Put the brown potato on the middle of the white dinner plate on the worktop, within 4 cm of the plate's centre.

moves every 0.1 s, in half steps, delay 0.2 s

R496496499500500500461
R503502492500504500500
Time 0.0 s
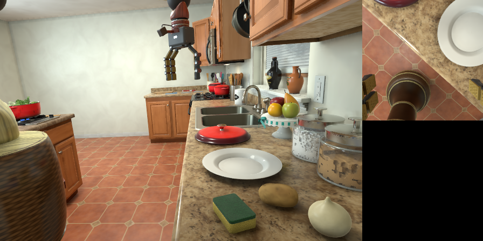C513 R502507449500600500567500426132e411401410

R508512484500508500500
R521528465500516500500
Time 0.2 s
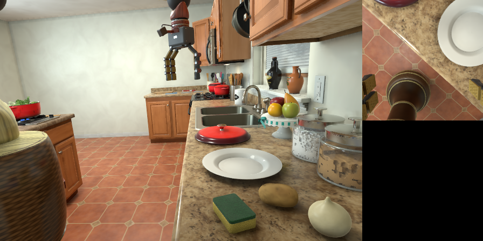C513 R502508449500600500566500425132e411401410

R536542445500524500500
R546552429500530500500
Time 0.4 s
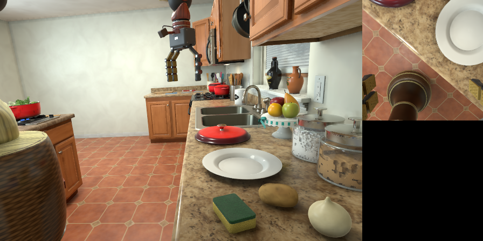C513 R504510446500600500562500422131e413402410

R553556421501534498500
R554554417499536497500
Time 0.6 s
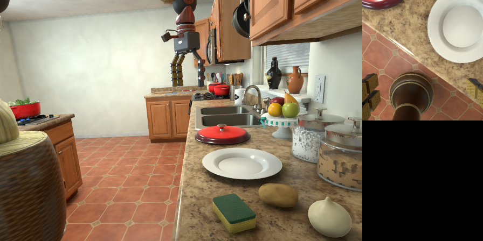C513 R509516440499600500554501416119e418405408

R554552417499536497500
R554550417499536497500
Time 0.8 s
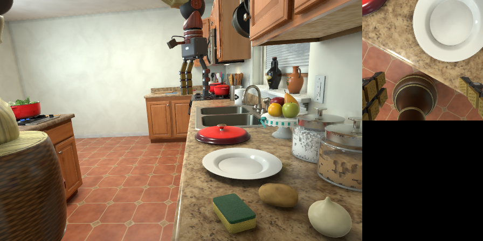C513 R515522431500600501543501410101e423408405

R556548418499536497500
R557546416499536497500
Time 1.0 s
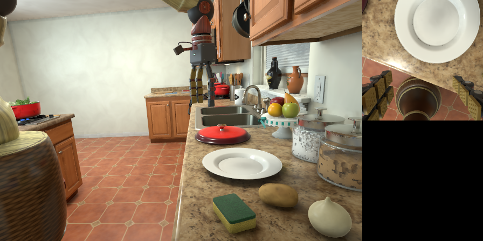C513 R521527423500600501531501405093e428412403

R558544414498536499500
R558542414498536499500
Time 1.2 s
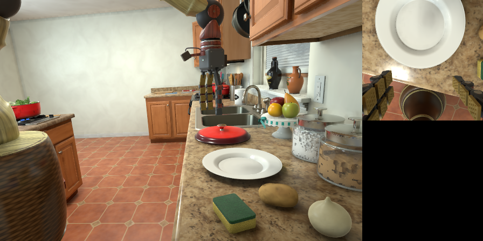C513 R527533414500600500519500402093e434416400

R558542414499534497500
R557542416499534497500
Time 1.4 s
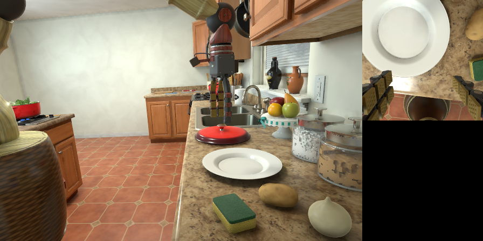C513 R534537406499600500506500400093e440422396

R557542416499536497500
R555542415499536497500
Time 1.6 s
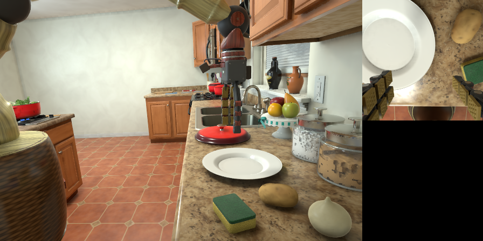C513 R540542397499600500494500400093e445427392

R554544417499534497500
R547544425499532497500
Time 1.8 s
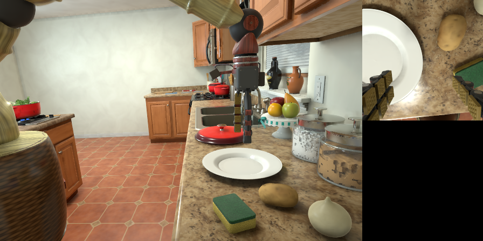C513 R546547388499600500481500402093e450434388

R540542435499528497500
R531536449499524497500
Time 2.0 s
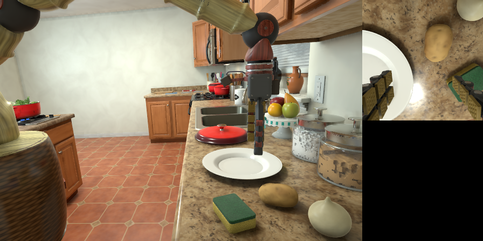C513 R552552380499600500470500405093e455441384

R522530461499518497500
R513522475499512497500
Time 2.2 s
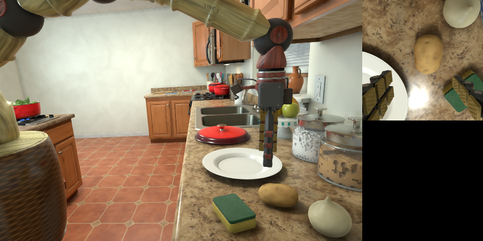C513 R555556375499600500461500408093e458447381

R505516485499508497500
R503506492
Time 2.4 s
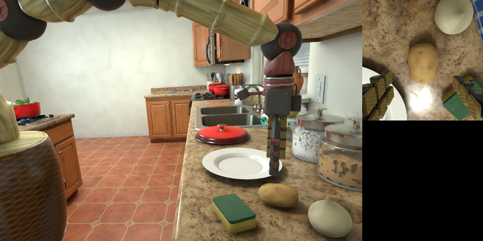C513 R557559372499600500457500410093e459450380

R499500497500502500500
hold
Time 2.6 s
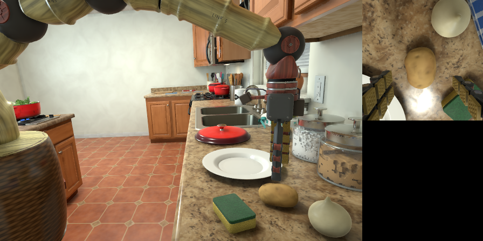C513 R558561371500600500455500411093e460451379

hold
hold
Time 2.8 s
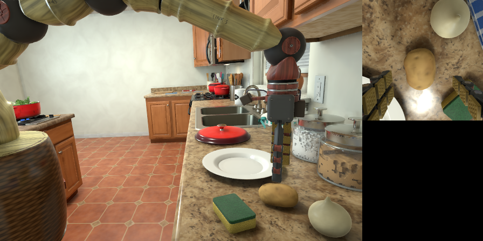C513 R558561371499600500455500411093e460452379

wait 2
R494492500
R491492501
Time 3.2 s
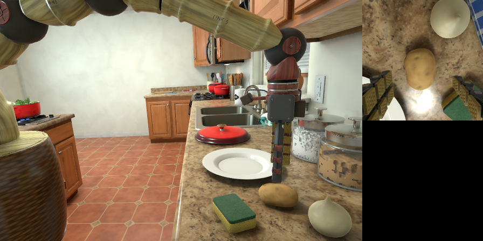C513 R558561371500600500455500411093e460452379

R493492502
hold
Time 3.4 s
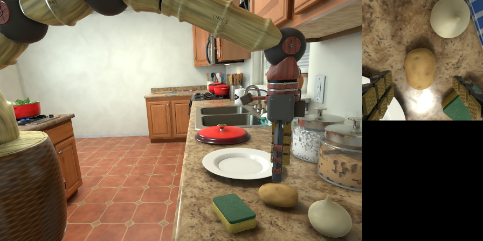C513 R558560371500600500455500411093e460451379

hold
hold
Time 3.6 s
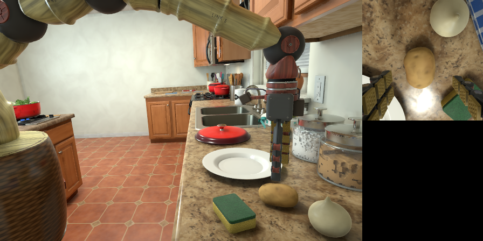C513 R557560371500600500455500411093e460451379

R497510501
R499528504
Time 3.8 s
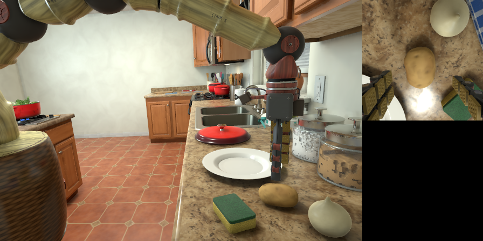C513 R557560371500600500455500411093e460451379

R499552504
R499564504
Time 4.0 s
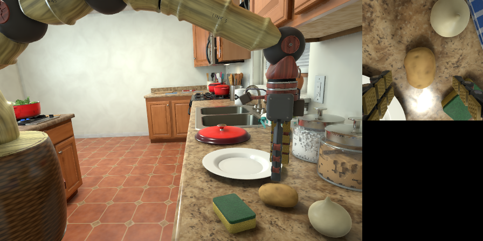C513 R558562371500600500455500411093e460453379

R496564501
R496550501499500497460
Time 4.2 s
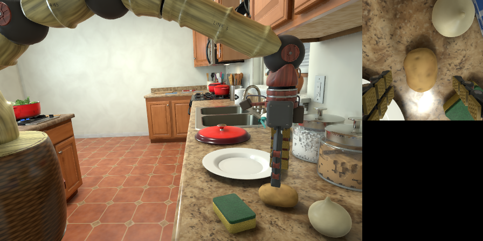C513 R558568371499600500455500411093e462457379

R496532499499500497460
R496516501501500498460
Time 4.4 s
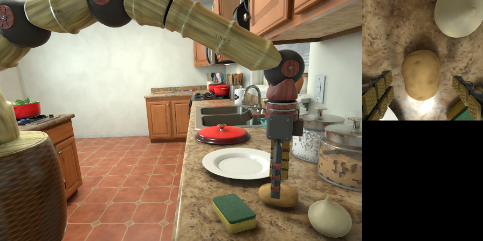C513 R558575371499600500455500411093e463460379

R497504501
hold
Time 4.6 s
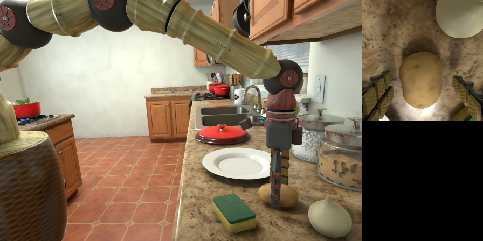C513 R558578371500600500455499411093e463461379

R496498501500500500460
R496496499500500500460
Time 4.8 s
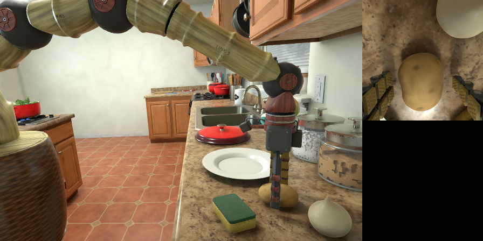C513 R558579372500600500455500411087e463462379

R496496499500500500460
R496496501500500500460
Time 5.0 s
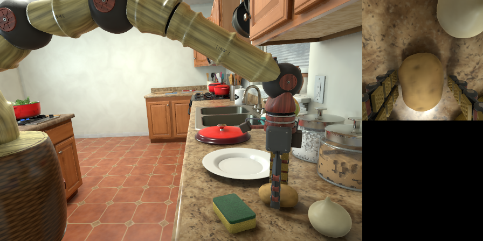C513 R558579372500600500455500411070e463462379

R496496501500500500490
R496496501500500500490
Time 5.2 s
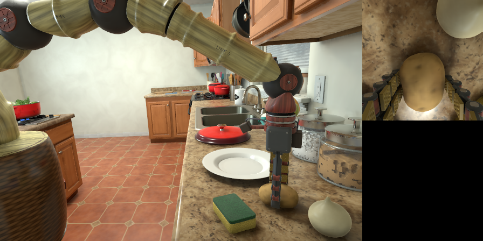C513 R558579371500600500455500411064e463462379

R496496501500500500490
hold
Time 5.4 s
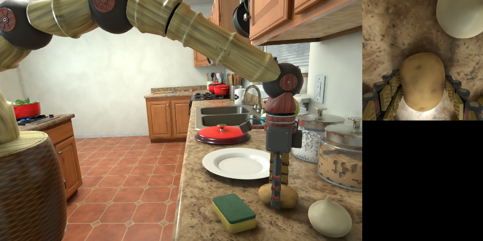C513 R558579371500600500455500411064e463462379

hold
R495482502
R495462507
R493434525
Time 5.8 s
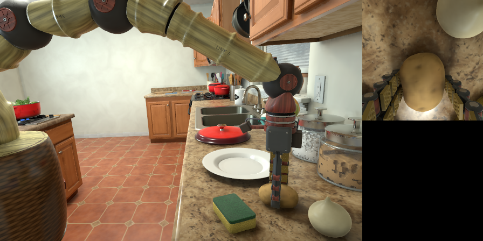C513 R558579371500600500455500411064e463461379

R488418547
R483422572
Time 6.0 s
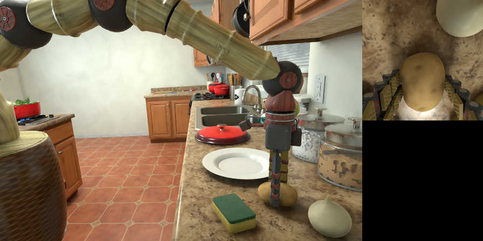C513 R558575372500600500455500411064e462457380

R479436590
R479456603
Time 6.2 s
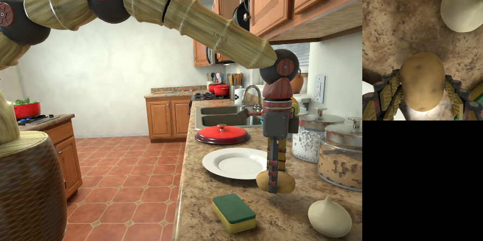C513 R557567378500600500455500411064e459451384

R477470607
R477484608500500500500
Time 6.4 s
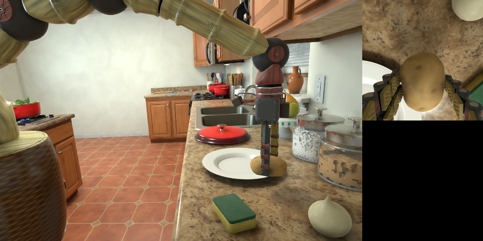C513 R554561388500600500455500411064e458447389

R475494608
R477506607
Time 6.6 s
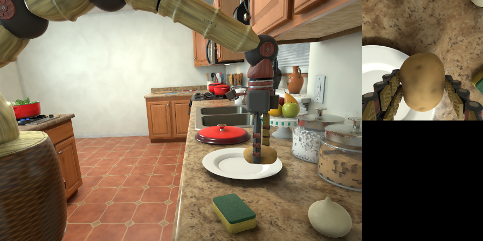C513 R553559399500600500455500411064e456445395

R478520598
R481536578
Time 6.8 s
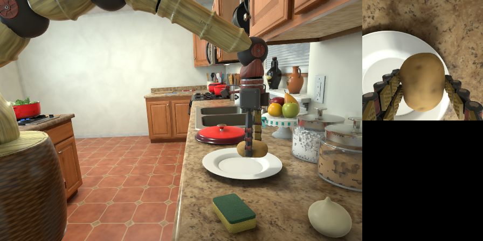C513 R550559410500600499455499411064e455444400

R487540555
R489536530
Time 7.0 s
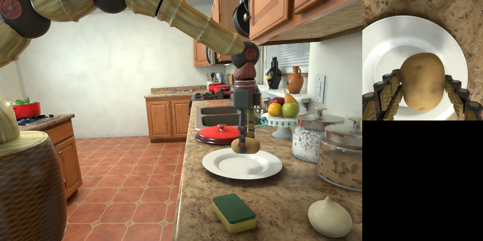C513 R549562420500600499455499411064e455446405

R494522511
R495508502
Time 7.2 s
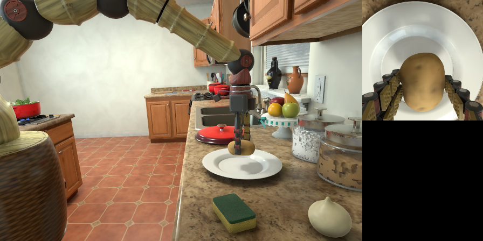C513 R548567425500600499455499411064e456448407

hold
hold
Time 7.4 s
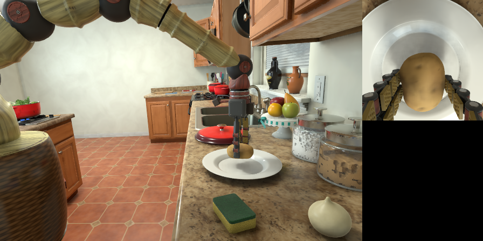C513 R547570425500600500455500411064e456449407

R499506504
R501520504
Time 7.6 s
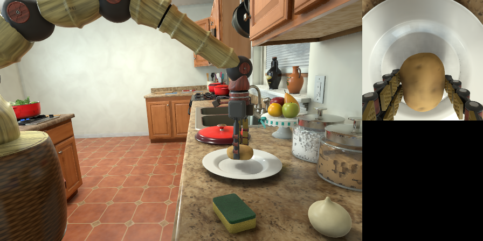C513 R547570425500600500455500411064e456449407

R501528503
R502524501
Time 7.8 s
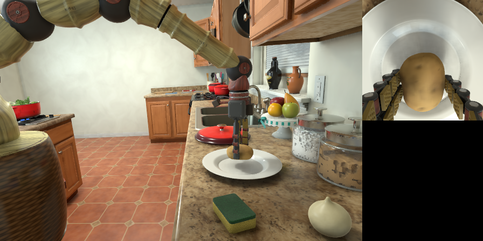C513 R547571426500600500455500411064e457451408

R498518499
R496510501
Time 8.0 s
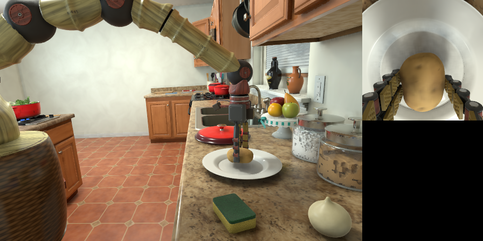C513 R548575426500600500455500411064e458453408

R496500501
hold
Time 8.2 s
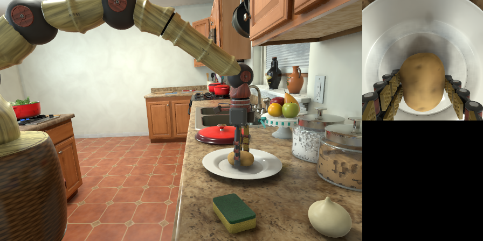C513 R548577426500600500455500411064e458454408

hold
hold
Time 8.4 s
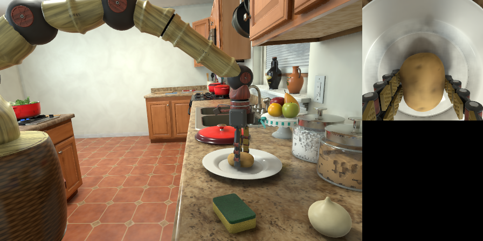C513 R548577426500600500455500411064e458454408

hold
R496498499
hold
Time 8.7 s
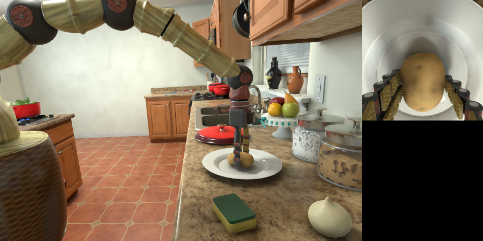C513 R548577426500600500455500411064e458454408

hold
R496500499500500500519
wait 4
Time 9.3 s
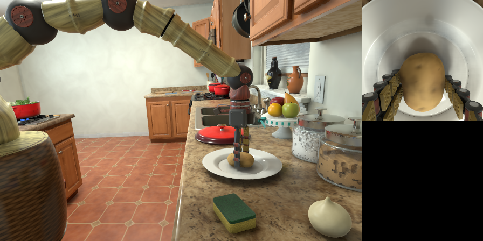C513 R548577426500600500455500411064e458454408

R497494501
hold
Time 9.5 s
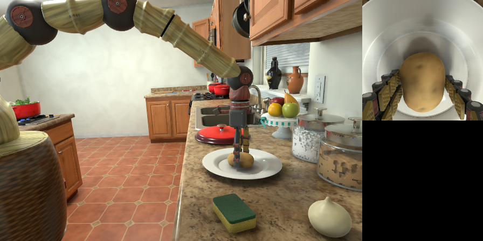C513 R548578426500600500455500411074e459455408

hold
R496488499500500500527
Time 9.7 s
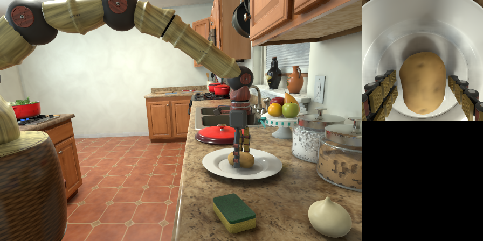C513 R548578426500600500455500411083e458454408

R496476499
R494452500
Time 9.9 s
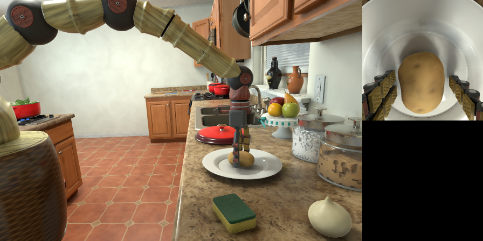C513 R548578426500600500455500411083e458454408

R488428498
R478408496
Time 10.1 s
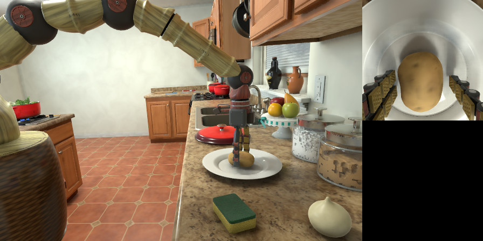C513 R548575426500600500455500411084e457452408

R462400493
R450406491
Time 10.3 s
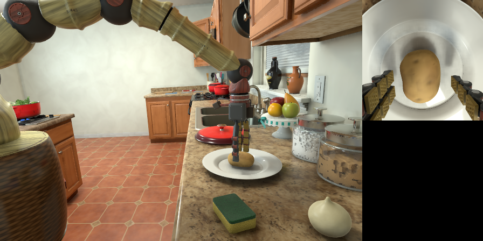C513 R547568426500600500455500411096e454445407

R443422488
R446446490
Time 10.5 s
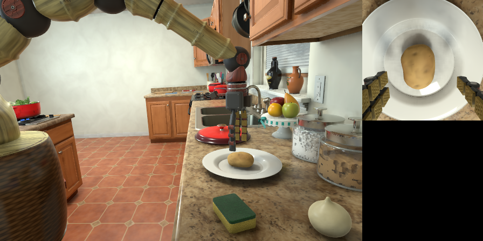C513 R543558425500600500455500411110e449436406

R458466492
R476482496
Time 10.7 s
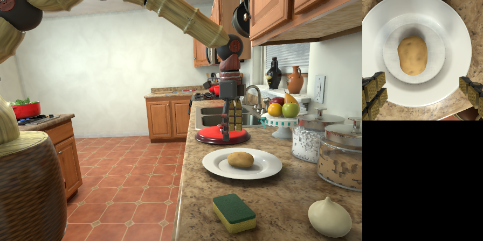C513 R537551424501600500455500411110e444430405

R488492498
hold
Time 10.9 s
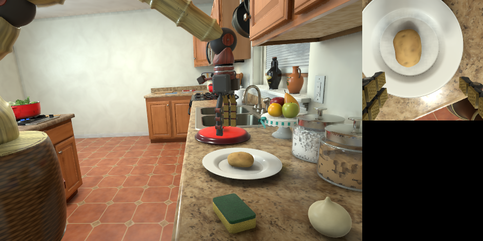C513 R534548423501600500455500411110e443427405

hold
hold
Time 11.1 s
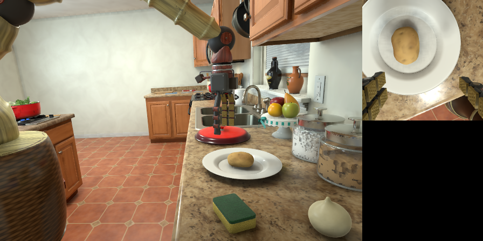C513 R533548423500600500455500411110e443427405

hold
hold
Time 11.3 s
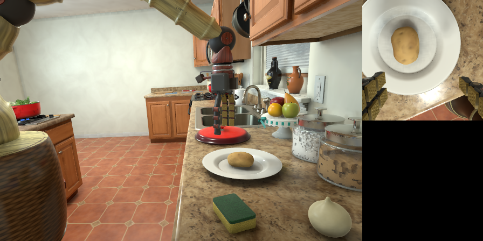C513 R534548423500600500455500411110e442427404

hold
hold
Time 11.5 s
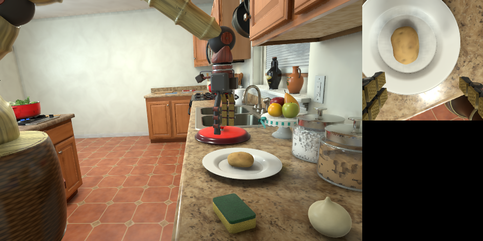C513 R533548423500600500455500411110e442427404

R496494501
hold
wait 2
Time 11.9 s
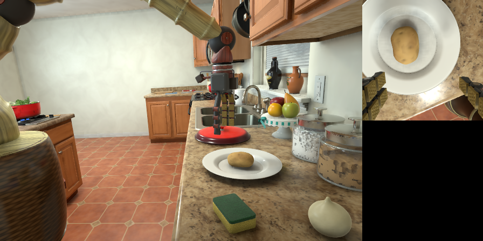C513 R533547423500600500455500411110e442427405

R498496499
hold
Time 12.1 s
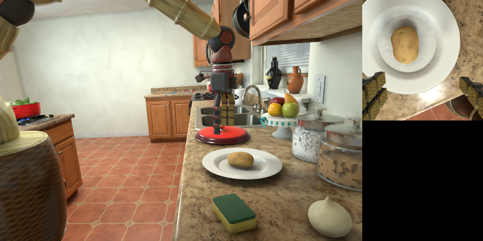C513 R533547423500600500455500411110e442427405

hold
hold
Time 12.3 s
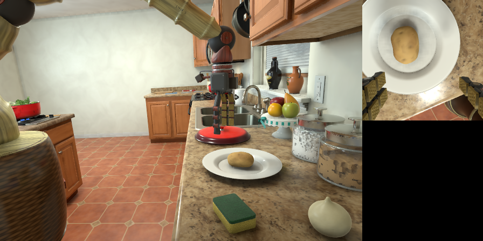C513 R533547423500600500455500411110e442427404

hold
hold
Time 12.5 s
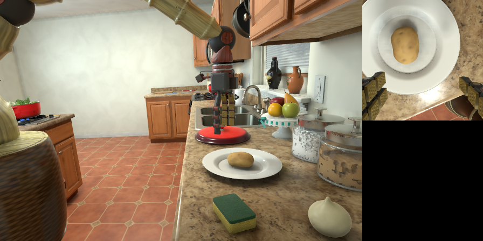C513 R533547423500600500455500411110e442427404

hold
hold
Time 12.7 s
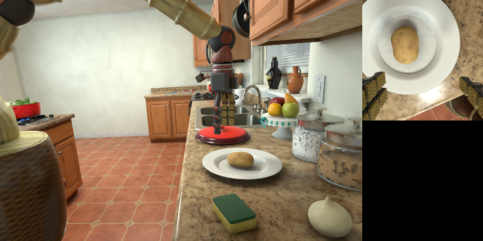C513 R533547423500600500455500411110e442427404

hold
hold
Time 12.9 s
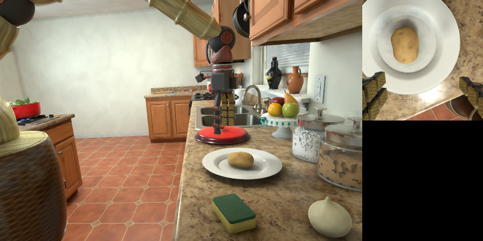C513 R533547423500600500455500411110e442427404

hold
hold
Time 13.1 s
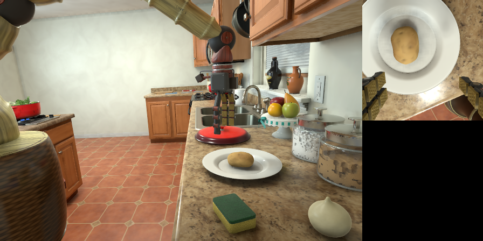C513 R533547423500600500455500411110e442427404

done
